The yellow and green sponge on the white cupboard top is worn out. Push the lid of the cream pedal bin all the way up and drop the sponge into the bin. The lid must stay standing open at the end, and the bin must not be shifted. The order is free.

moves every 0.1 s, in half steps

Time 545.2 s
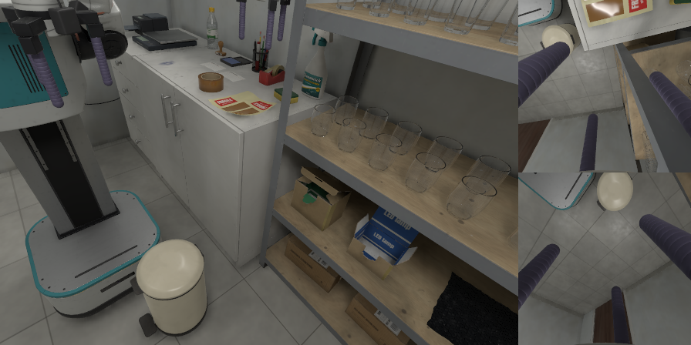C539 R414560377500600500576500565116e327495331 L508550457500600500576500565116e413476432

R496498500 L496498500
L489508509
L476522522
L463538535
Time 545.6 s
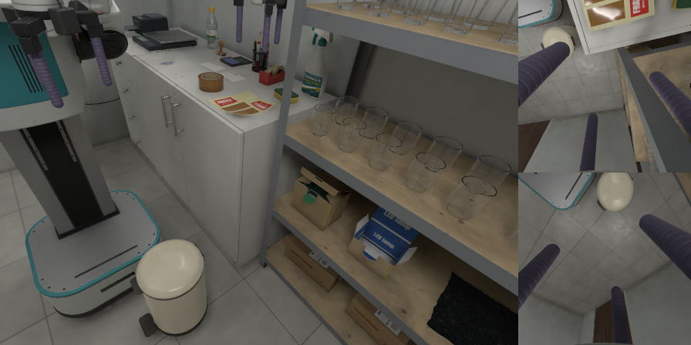C539 R414560377500600500576500565116e327495331 L505554460500600500576500565116e412476432

L452552544e485500489
L448562550e489502489
L448568550e495502494
L450572548e500504496
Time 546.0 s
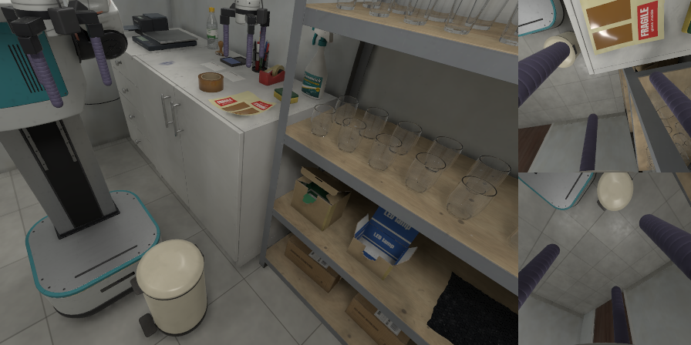C539 R414560377500600500576500565116e327495331 L494568471500600499576500565116e409476431

L452574546e508504497
L456574540e516504497
L463572535e522506500
L470560527e522506502
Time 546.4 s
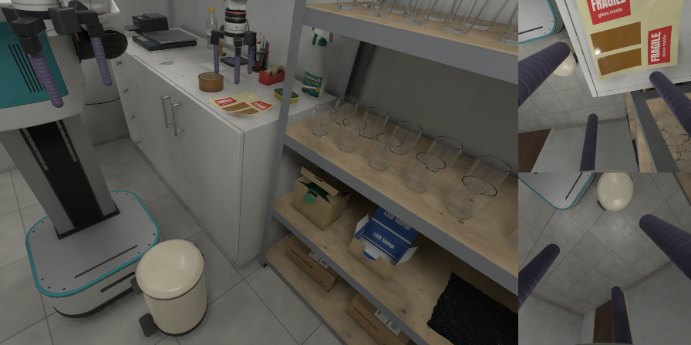C539 R414560377500600500576500565116e327495331 L486585479500600499576500565116e412476431

L478544520e518506502
L487524511
L494508503
hold
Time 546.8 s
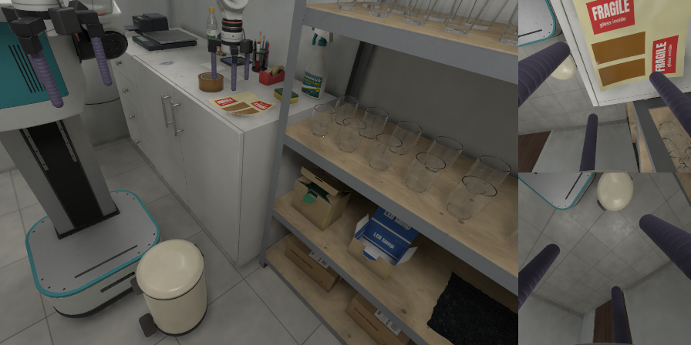C539 R414560377500600500576500565116e327495331 L484590481500600500576500565116e415477432

hold
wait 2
L496496500
L494496499
hold
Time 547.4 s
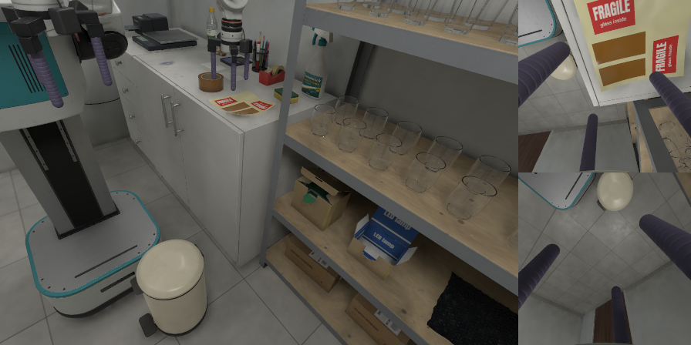C539 R414560377500600500576500565116e327495331 L483590481500600500576500565116e414477432

hold
L500496504500498500500
L506496521500492500500
L514494541500484500500
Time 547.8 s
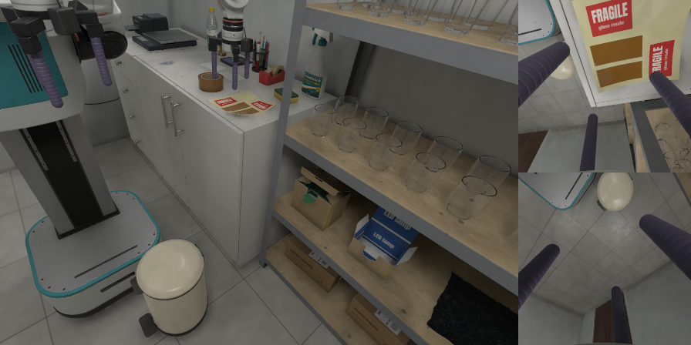C539 R414560377500600500576500565116e327495331 L485589484500600500573500568116e416477433

L525492560500476500500
L532490573500470498500e558510529
L535488581500466498500e562514531
L535488581502466500500e559516537
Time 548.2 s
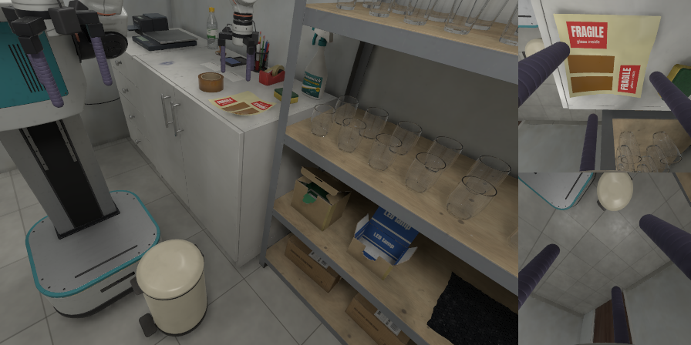C539 R414560377500600500576500565116e327495331 L492588501500600499555501583116e427478440

L535490581502466500500e557518541
L533490581502466498500e555518543
L532490575500468498500e549518542
L528488569500472498500e545520540
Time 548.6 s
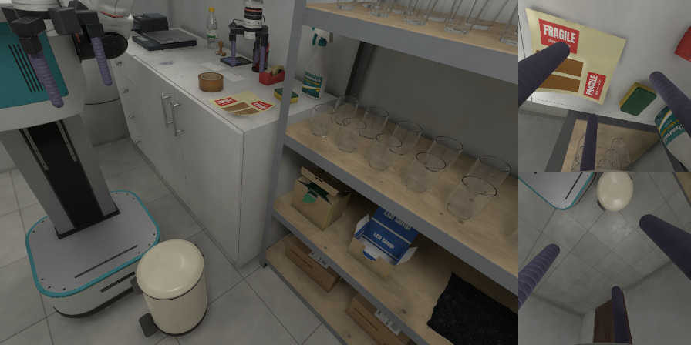C539 R414560377500600500576500565116e327495331 L500586518500600499533501594116e439482450

L521490554502478500500
L513494535502484500500
L504496518
L499496506500498498500
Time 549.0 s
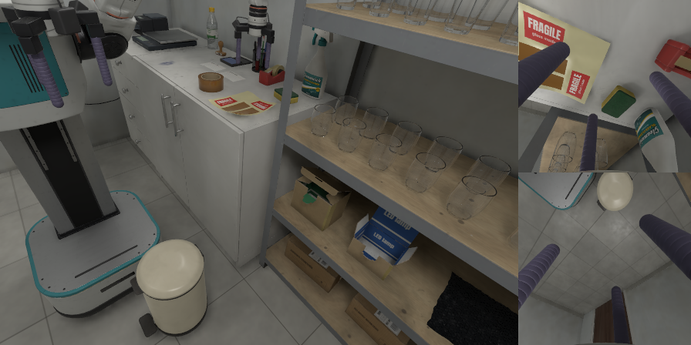C539 R414560377500600500576500565116e327495331 L503585525500600500524500597116e444484456

hold
hold
L519502494500504500500
L539508487500510500500
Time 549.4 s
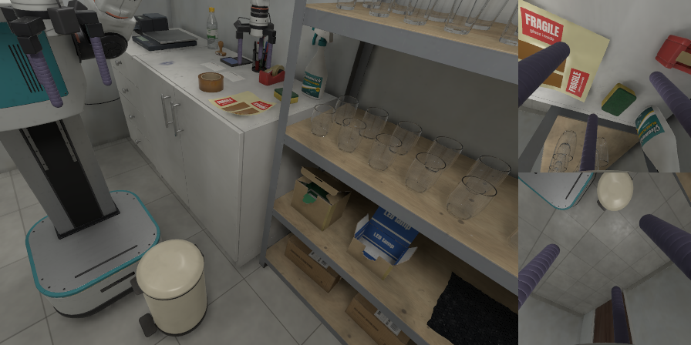C539 R414560377500600500576500565116e327495331 L506586524500600500526500597116e444484456

L560514483502516500500
L574518478502518498500e537530509
L580520475500520498500e543536512
L580522475500520498500e543540516
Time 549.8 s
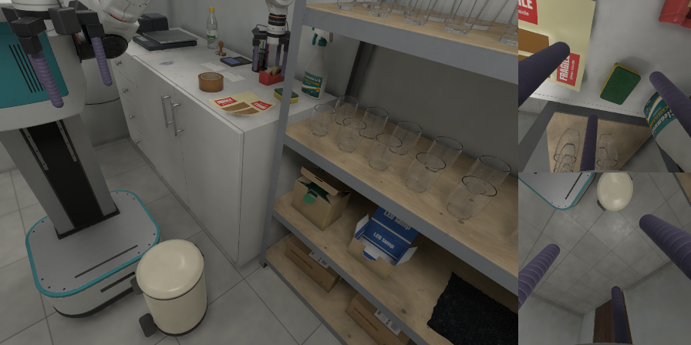C539 R414560377500600500576500565116e327495331 L523590519500600501539500592116e452490459

L572524478500518498500e541540518
L562524481500516498500e537538515
L547520486500512498500
L531516491500508498500
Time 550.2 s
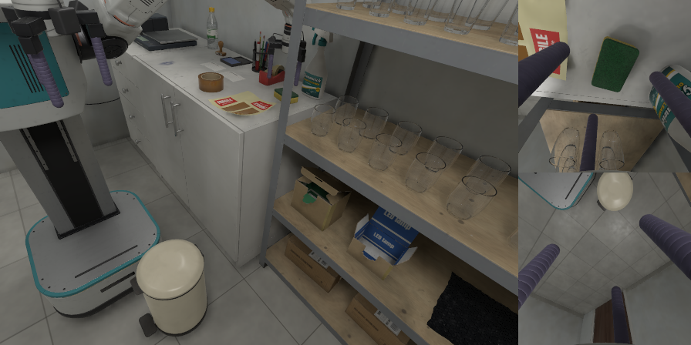C539 R414560377500600500576500565116e326495331 L536596515500600501549500587116e459498462

L514506495
L502498498498502498500
hold
hold
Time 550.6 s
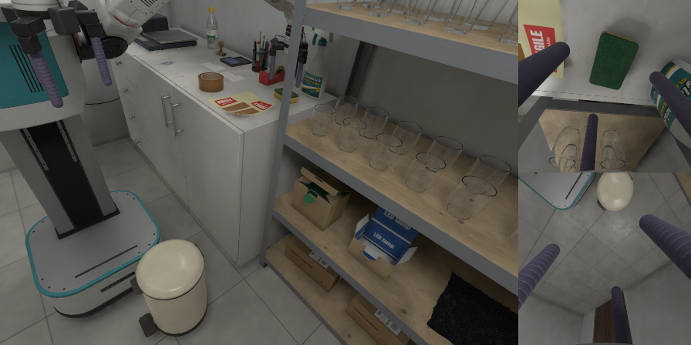C539 R414560377500600500576500565116e326495331 L537596514500600500550500587116e460499463

L502522504
L507546509
L507564509
L505568506e528540502
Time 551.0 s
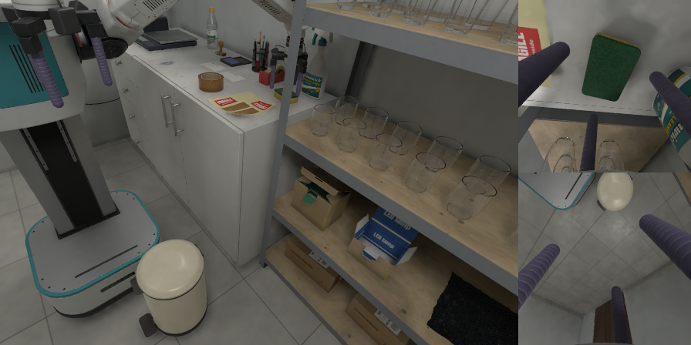C539 R414560377500600500576500565116e327495331 L539608516500600500550500587116e463503465

L500556504
L498536500
L496516500
hold
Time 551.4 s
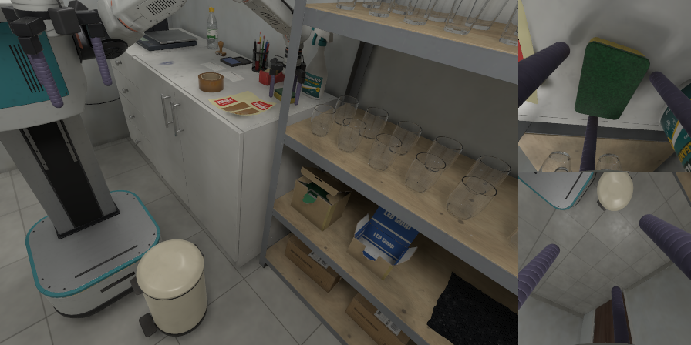C539 R414560377500600500576500565116e326495331 L539615516500600500550500587116e466508465

hold
hold
hold
R494524499504504498460 L498498500500500500460
R490552497508510497460 L498498500500500500460
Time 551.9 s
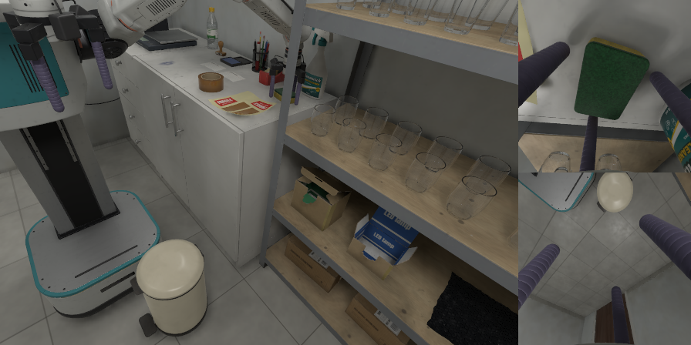C539 R413564377500600502578498563116e326496330 L539615516500600500550500587116e466508465

R489576493512514497460 L498496500500500500460
R489590493514518497460 L498496500500500500460
R486598495514518495460 L496496500500500500475
R486600497514518495460 L496494500
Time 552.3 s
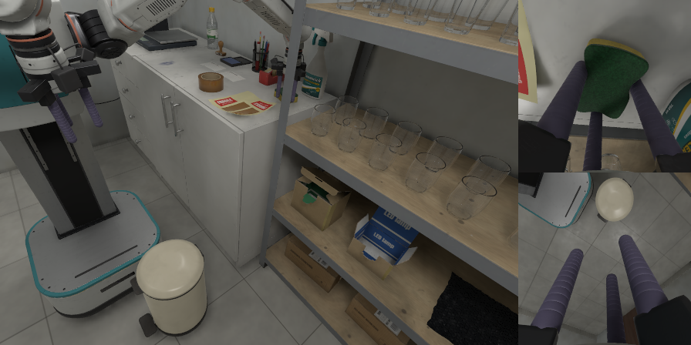C539 R411584375504599512585490552042e325508320 L539615516500600500550500587061e466508465

R484598495516520495460 L498476500
R486600495516520495481 L498452500
R486600495516518495500 L492422495
R485600493514518495500 L483404488500502500500e470460479
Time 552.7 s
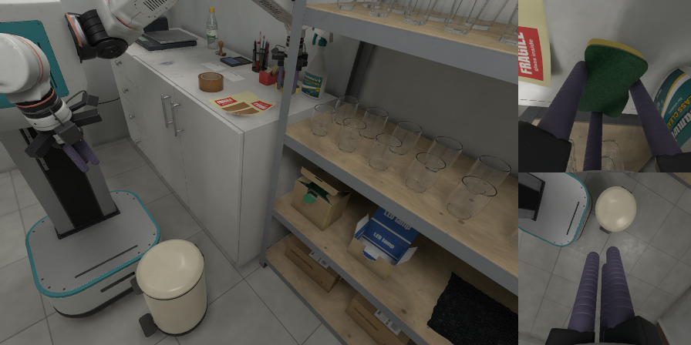C539 R409604375508597522591484539014e321524310 L539605516500600500550500587060e463503465

R485598493514520495500 L465410469500506500500
R487598493516520495500 L446430449500508500500
R487598493516518495500 L431462436500510500500
R487598493514518495500 L424488427500512502500e444464433
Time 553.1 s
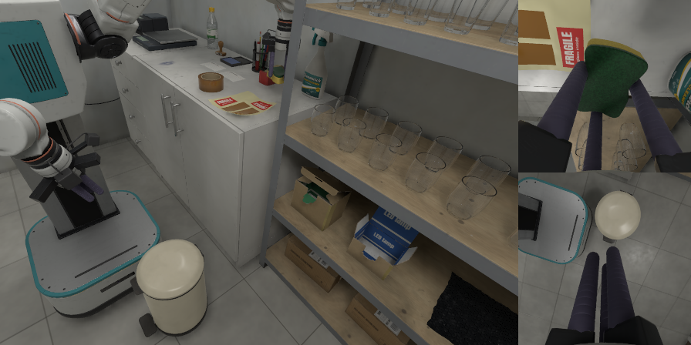C539 R407626373514594532595478523014e316540304 L529591506501600500555499584060e451491455

R489598493514520495500 L422502425500514502500e444472431
R491600493514520495500 L422508425500514502500e441474437
R489598493514520495500 L420508423500512502500e439476440
R487598493515520493500 L423508421500512502500e437480442
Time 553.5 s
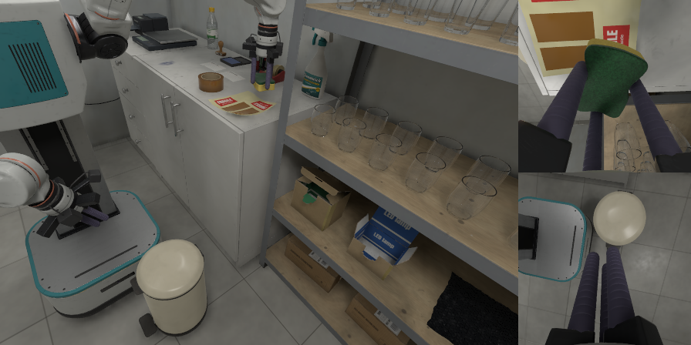C539 R404651371523588541596473504014e310556302 L510592487501600501564499577060e438484440

R489598491515520493500 L429508418500514502500e437486444
R489600491514518495500 L435508414500514502500e434492446
R489598491514518495500 L442506409498512502500e436496448
R489598491514520495500 L448506405498512500500
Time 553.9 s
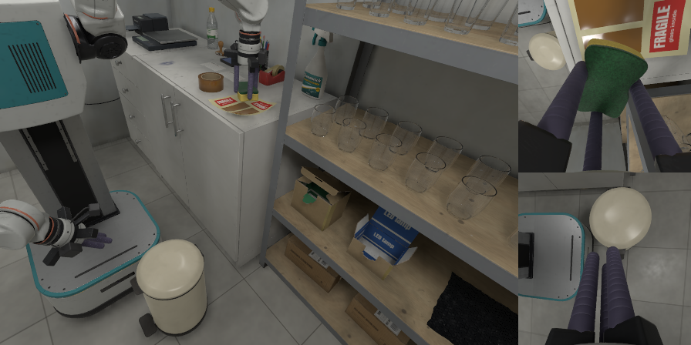C539 R402671370531583546595471489014e304573303 L498594470501600501570499571060e422482429

R489598491514520495500 L456506402498512500500
R489598491514520495500 L462508400500510502500e447508457
R491598489514520495500 L471508397500510502500e453512460
R491596489514520495500 L479508396498510502500e463498487
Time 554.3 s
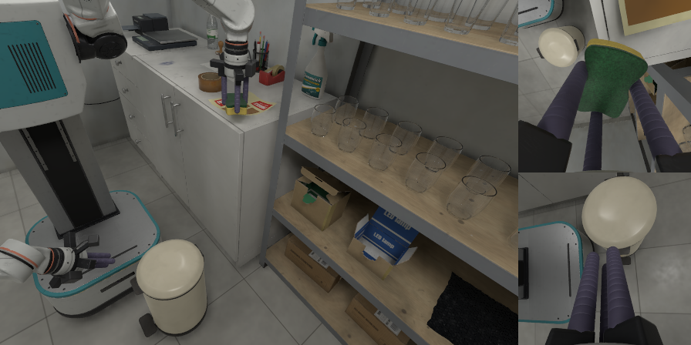C539 R400693368540577551591471472014e298590307 L490596448501600501576499565060e409483419

R491592491514520495500 L485504400498510502500e477484512
R493586491512518495500e476574540 L488504405498508500500e487486515
R495582492512516495500e480574544 L490504409498508500500e495488514
R495582490512518495500e479578552 L492504409498508500500e503490516
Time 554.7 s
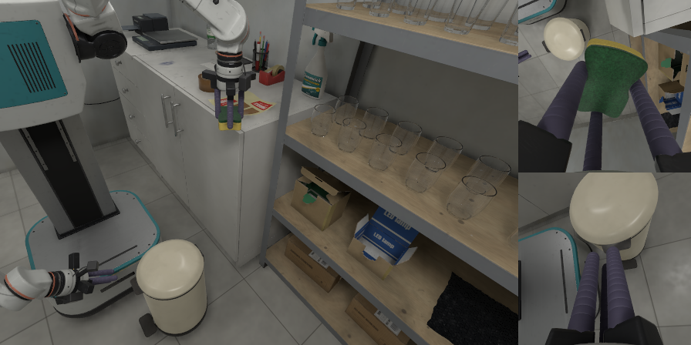C539 R398715366549569553585473455014e293607316 L486598424500600501581499559060e404480421

R493582491512518495500 L492504409498508500500e507496511
R493584491512518495500 L490504409498508502500e510502503
R493586491512518495500 L488504407498508502500e514502501
R493586491512518495500 L490506405498508500500e514506495
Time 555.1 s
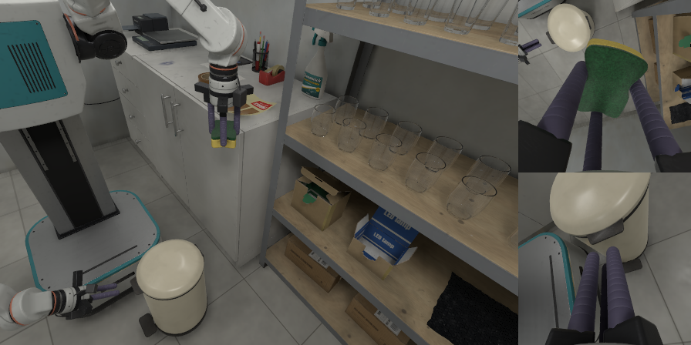C539 R396735364558562553578476442014e290623330 L484599403500600501584499554060e405480422

R495580492510516497500 L490504411498508500500e517508493
R497562494508514497500 L492504431498506500500e520508498
R499540494506510497500 L496502455498504500500
R498520498 L498500480
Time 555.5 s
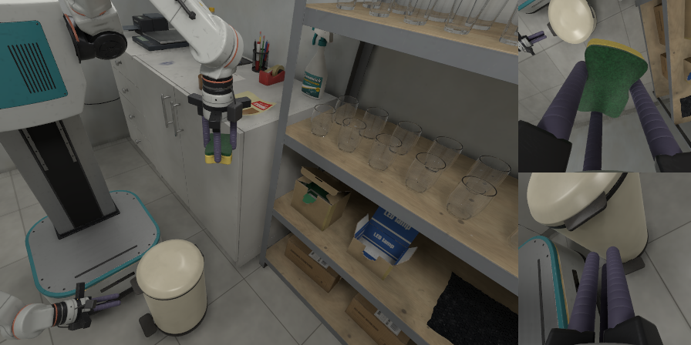C539 R395747362564557552572479434014e294634343 L483600389500600501586499551060e408481421

R500504500500502500500
L498498502
hold
hold
L500498502
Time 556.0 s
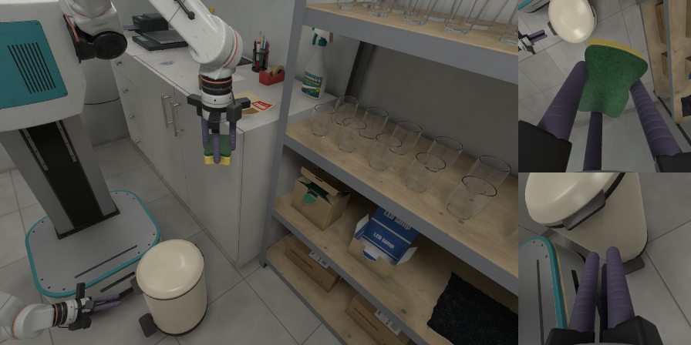C539 R395748362564557551572479434014e294634343 L483600389500600500586500551060e408481421

R500496500 L502498504
hold
R500496500
hold
hold
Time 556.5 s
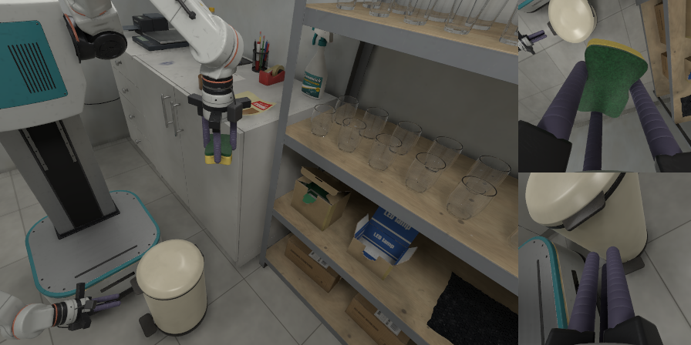C539 R395747362564557551572479434014e294634343 L483600389500600500586500551060e408481421

R504500504
R517510516 L500498502
R532520527
R539524532
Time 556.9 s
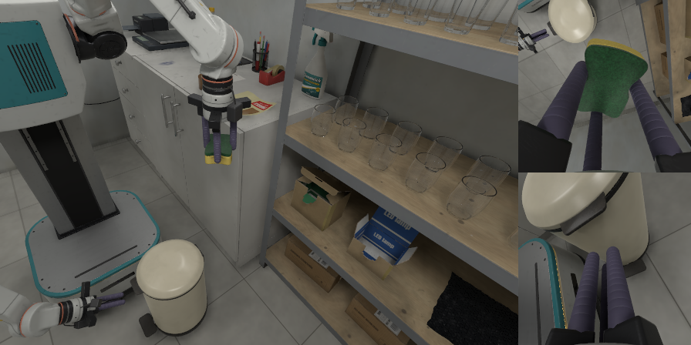C539 R399750365564557552572479434014e298636346 L483600389500600500586499551060e408481421

R537522531
R532512527
R528498523
R519480514
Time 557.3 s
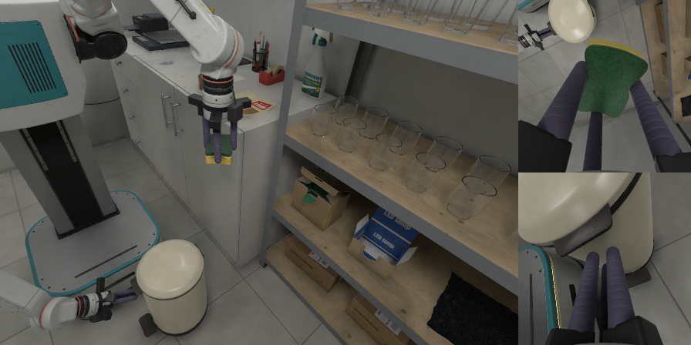C539 R406753371564557552572479434014e307638352 L483600389500600500586500551060e408481421

R509466509
R502456502
R502444502
R505428506
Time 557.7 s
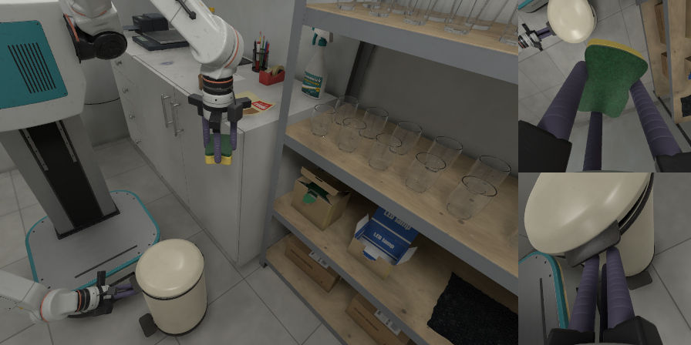C539 R407744372564558551572479434013e300635345 L483600389500600500586500551060e408481421

R511416511e473458439
R519406516
R526400520
R532398527
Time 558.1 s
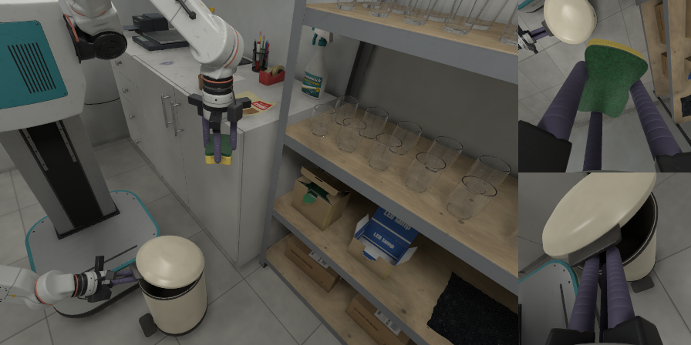C539 R411724375564558551572479434014e296625331 L483600389500600500586500551060e408481421

R537402531
R539412534500500500500
R541422534
R545430536
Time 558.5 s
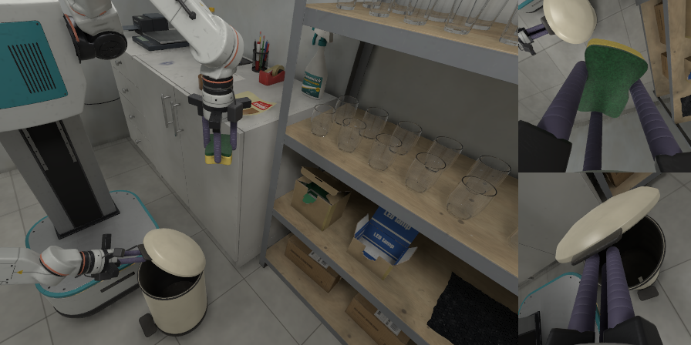C539 R420705382564558550572478434013e305611319 L483600389500600500586500551060e408481421

R547436538
R551438543
R554442547
R560448551
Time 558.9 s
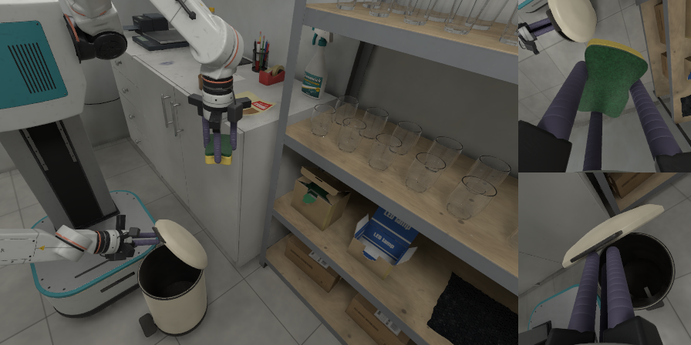C539 R431692391564557551572478434013e327594315 L483600389500600500586499551060e408481421

R565454556
R571456560
R573464561
R573474559
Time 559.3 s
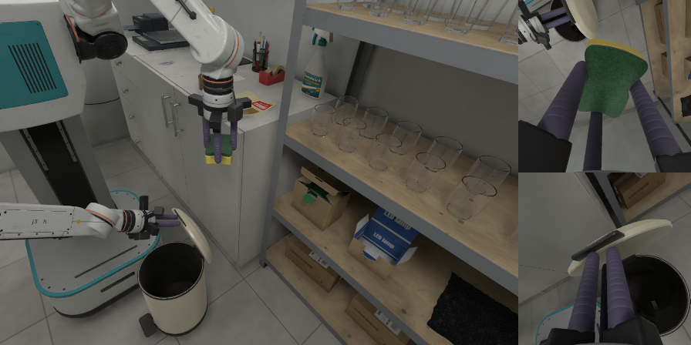C539 R447683403564558551572479434014e350582323 L483600389500600500586500551060e408481421

R562484552
R551488543
R537492531
R526494522
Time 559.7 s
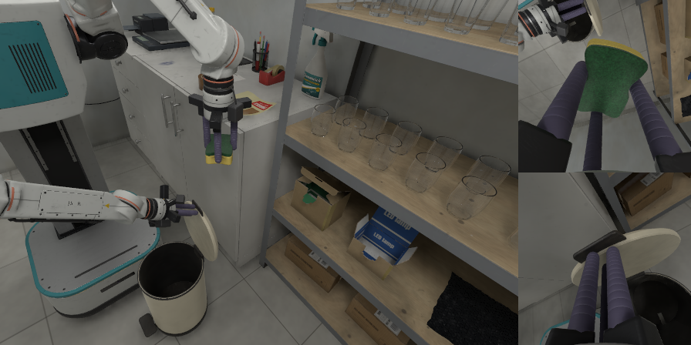C539 R459681413564558551572479434014e362579333 L483600389500600500586500551060e408481421

R511496511
R502498504
hold
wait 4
R496498500
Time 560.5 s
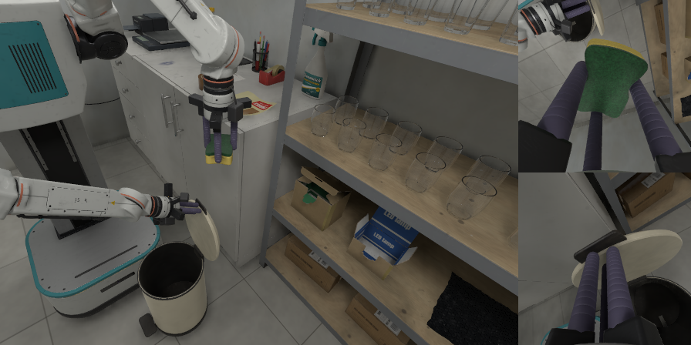C539 R460681414564558551572479434014e363579334 L483600389500600500586500551060e408481421

hold
hold
hold
R479496486 L476510502e498498500
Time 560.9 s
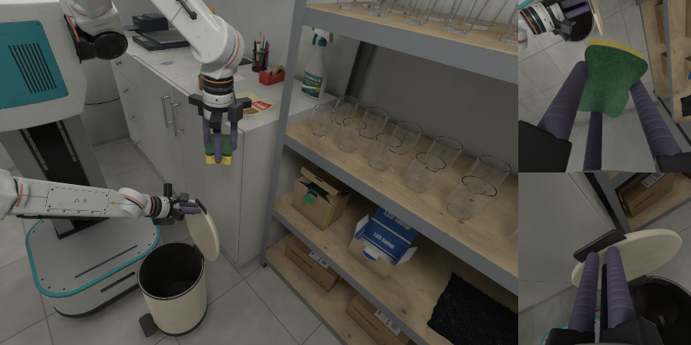C539 R460681414564558551572479434014e363579334 L483600389500600500586500551060e408481421

R457496468 L452524502e495490510
R438496452 L428536502e487490511
R427498443 L413544505e487490513
R421498439 L407548504e483492507
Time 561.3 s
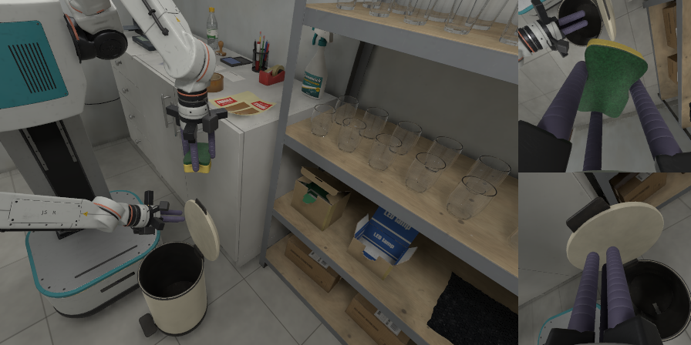C539 R446681402564558550572478434014e353578324 L467610390501600500586499551060e404478424

R421498439 L407550504e488494503
R421498441 L409550504e492498501
R421498441 L411552504e493504493
R423498441 L417558505e507508489
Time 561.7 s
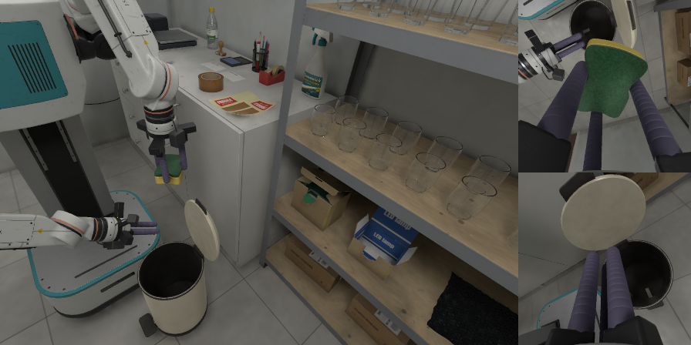C539 R428681389564558550572478434014e333579312 L448622391501600501586499551060e401477424

R425498443 L425564506e518516479
R426500445 L437572505
R428500446e358550492 L448578503
R430498446e365544502 L460584503
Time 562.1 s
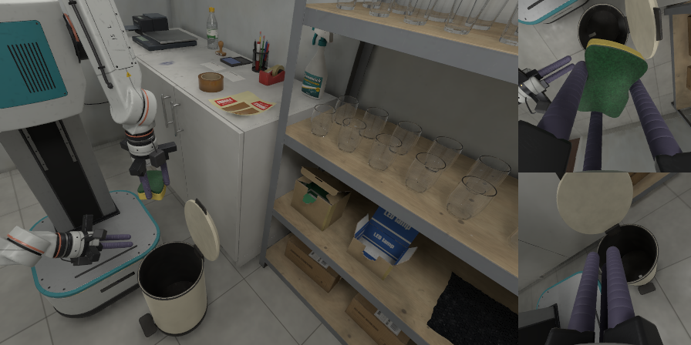C539 R412681376564558550572478434014e305586306 L435638391500600501586499551060e405483418

R432496452e379536512 L470592503
R445498459e404524514 L482598502
R460498470e437516513 L492602503
R479500486e467510507 L500602504
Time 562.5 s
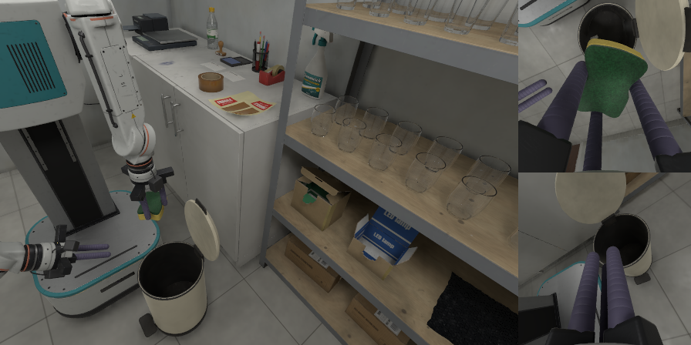C539 R401681367564558551572478434014e284590308 L431661391500600501586500551060e417498405

R494498497e490506503 L502600502
R500498502e500504502 L502600502
Re500502502 L500602502
L500602502
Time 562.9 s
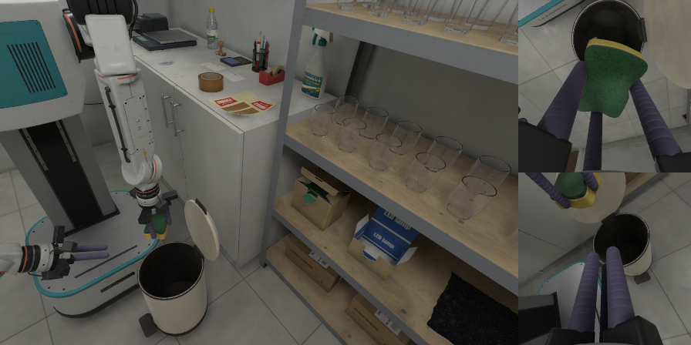C539 R401681367564558551572479434014e282591309 L431684391500600501586500551060e429519397

L500600502
L500600502
L500600502
L500600502
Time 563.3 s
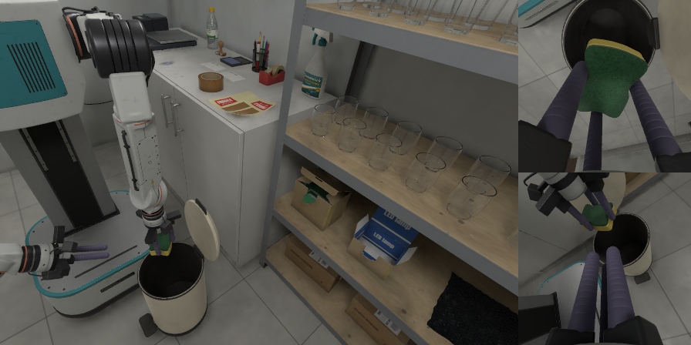C539 R401681367564558551572479434014e282591309 L431707391500600501586500551060e434542393

L500602502
L500602502
L500600502
L500596500
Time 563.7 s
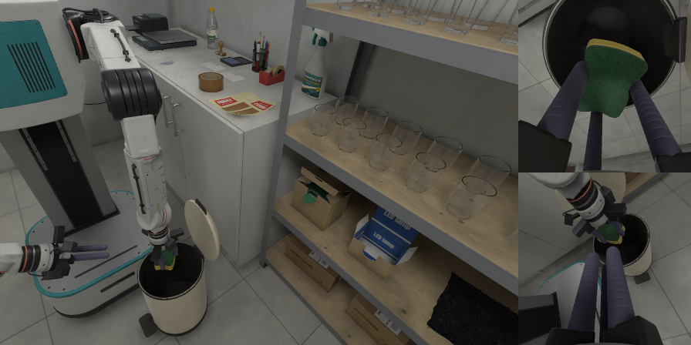C539 R401681367564558551572479434014e282591309 L431730391500600501586500551060e435565392

L500590500
L500572502
L500550502
L500528500
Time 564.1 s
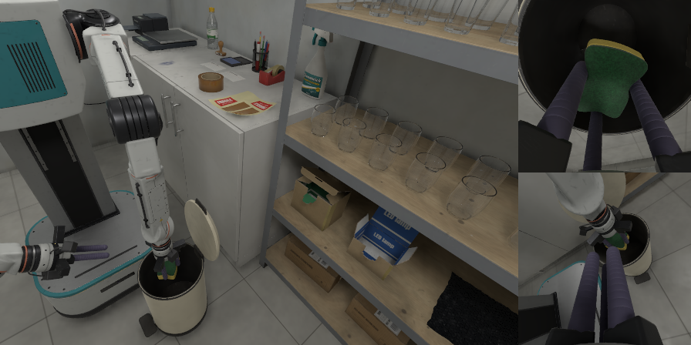C539 R401681367564558551572479434014e282591309 L431744391500600501586500551060e432582395

hold
hold
L500498502
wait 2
R502498504
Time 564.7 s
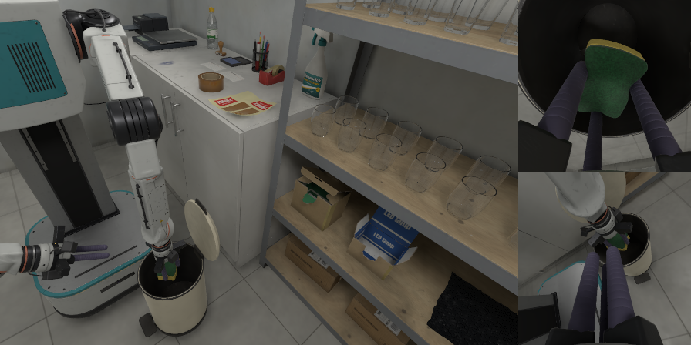C539 R401681367564558551572479434014e282591309 L431745391500600500586500551060e432583395

hold
R502498502
hold
hold
L500498502500502500540
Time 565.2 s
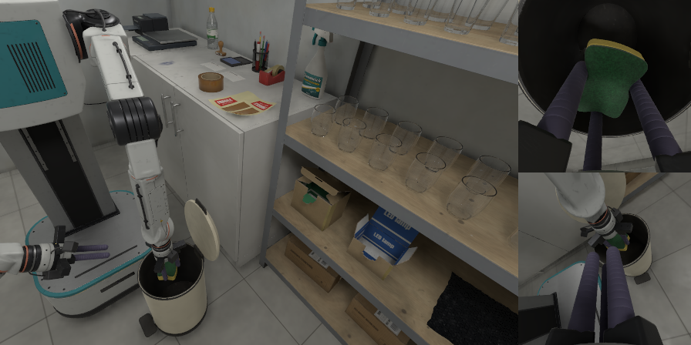C539 R401681367564557551572479434014e283591308 L431745391500600500586500551060e432583395

L500498502500502500540
L500498500500500500540
L500498500500500500540
L500498502500500500525
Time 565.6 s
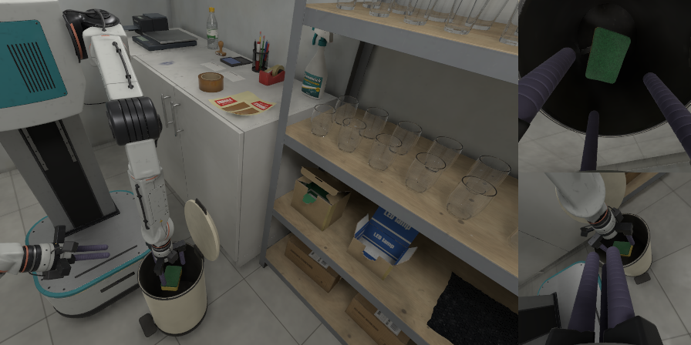C539 R401681367564557551572479434014e283591308 L431745391500600500587500550107e431583395

hold
hold
hold
L500492500
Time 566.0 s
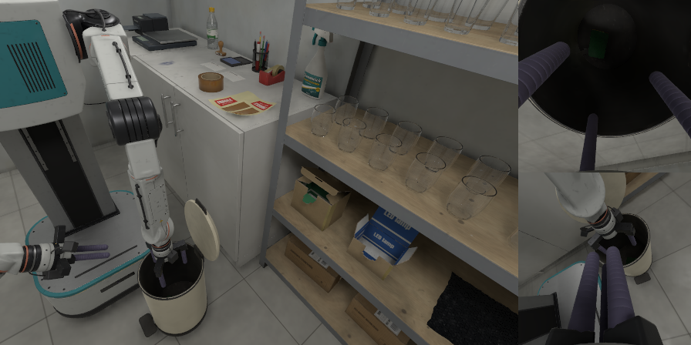C539 R401681367564557551572479434014e283591309 L431745391500600500587500550116e431583395

L496470498
L494444495
L493420491
L489406491
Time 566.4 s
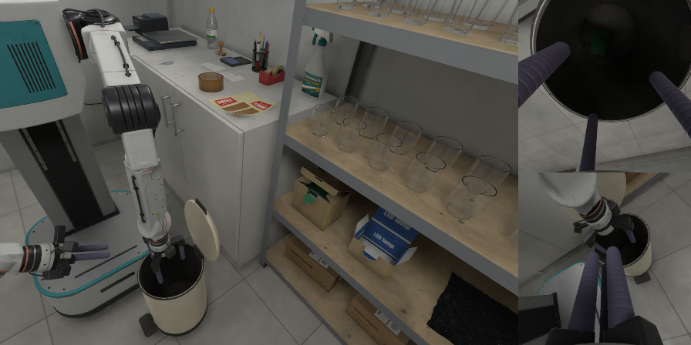C539 R401681367564557551572479434014e283591309 L430734390500600500586500550116e432572392

L489400493
L491400493
L489404491
L491416493
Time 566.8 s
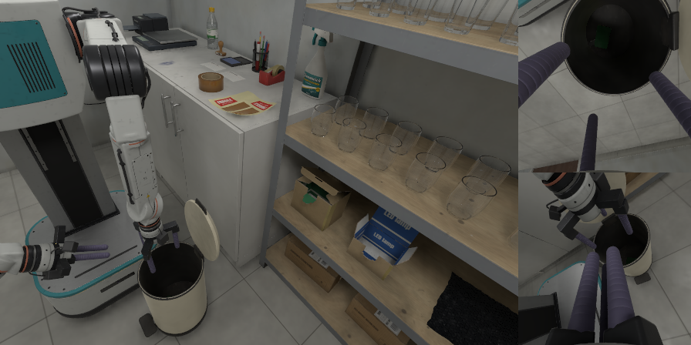C539 R401681367564557551572479434014e283591309 L427712388501600500587499550116e431550390

L492438497
L494458497
L498480500
hold
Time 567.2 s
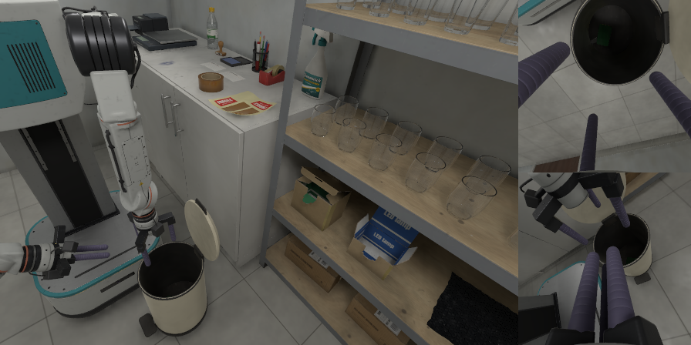C539 R401681367564557551572479434014e283591309 L426702387500600500587499550116e428541390

hold
hold
hold
hold
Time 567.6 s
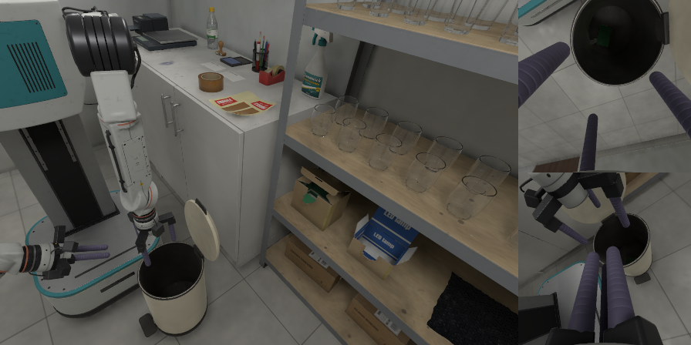C539 R401681367564557551572479434014e283591308 L426703387500600501587500550116e428541390

hold
hold
hold
hold
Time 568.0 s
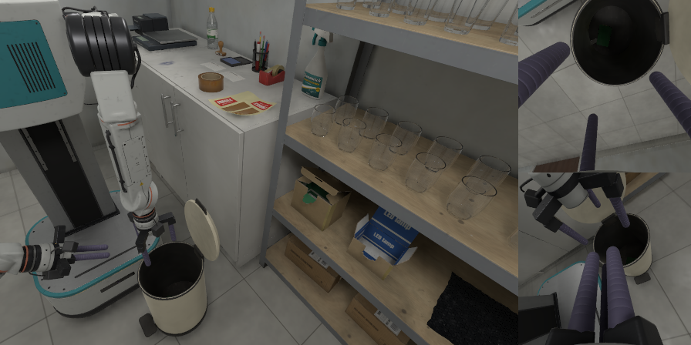C539 R401681367564557551572479434014e283591308 L426703387500600501587500550116e428541390

hold
hold
hold
hold
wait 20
done
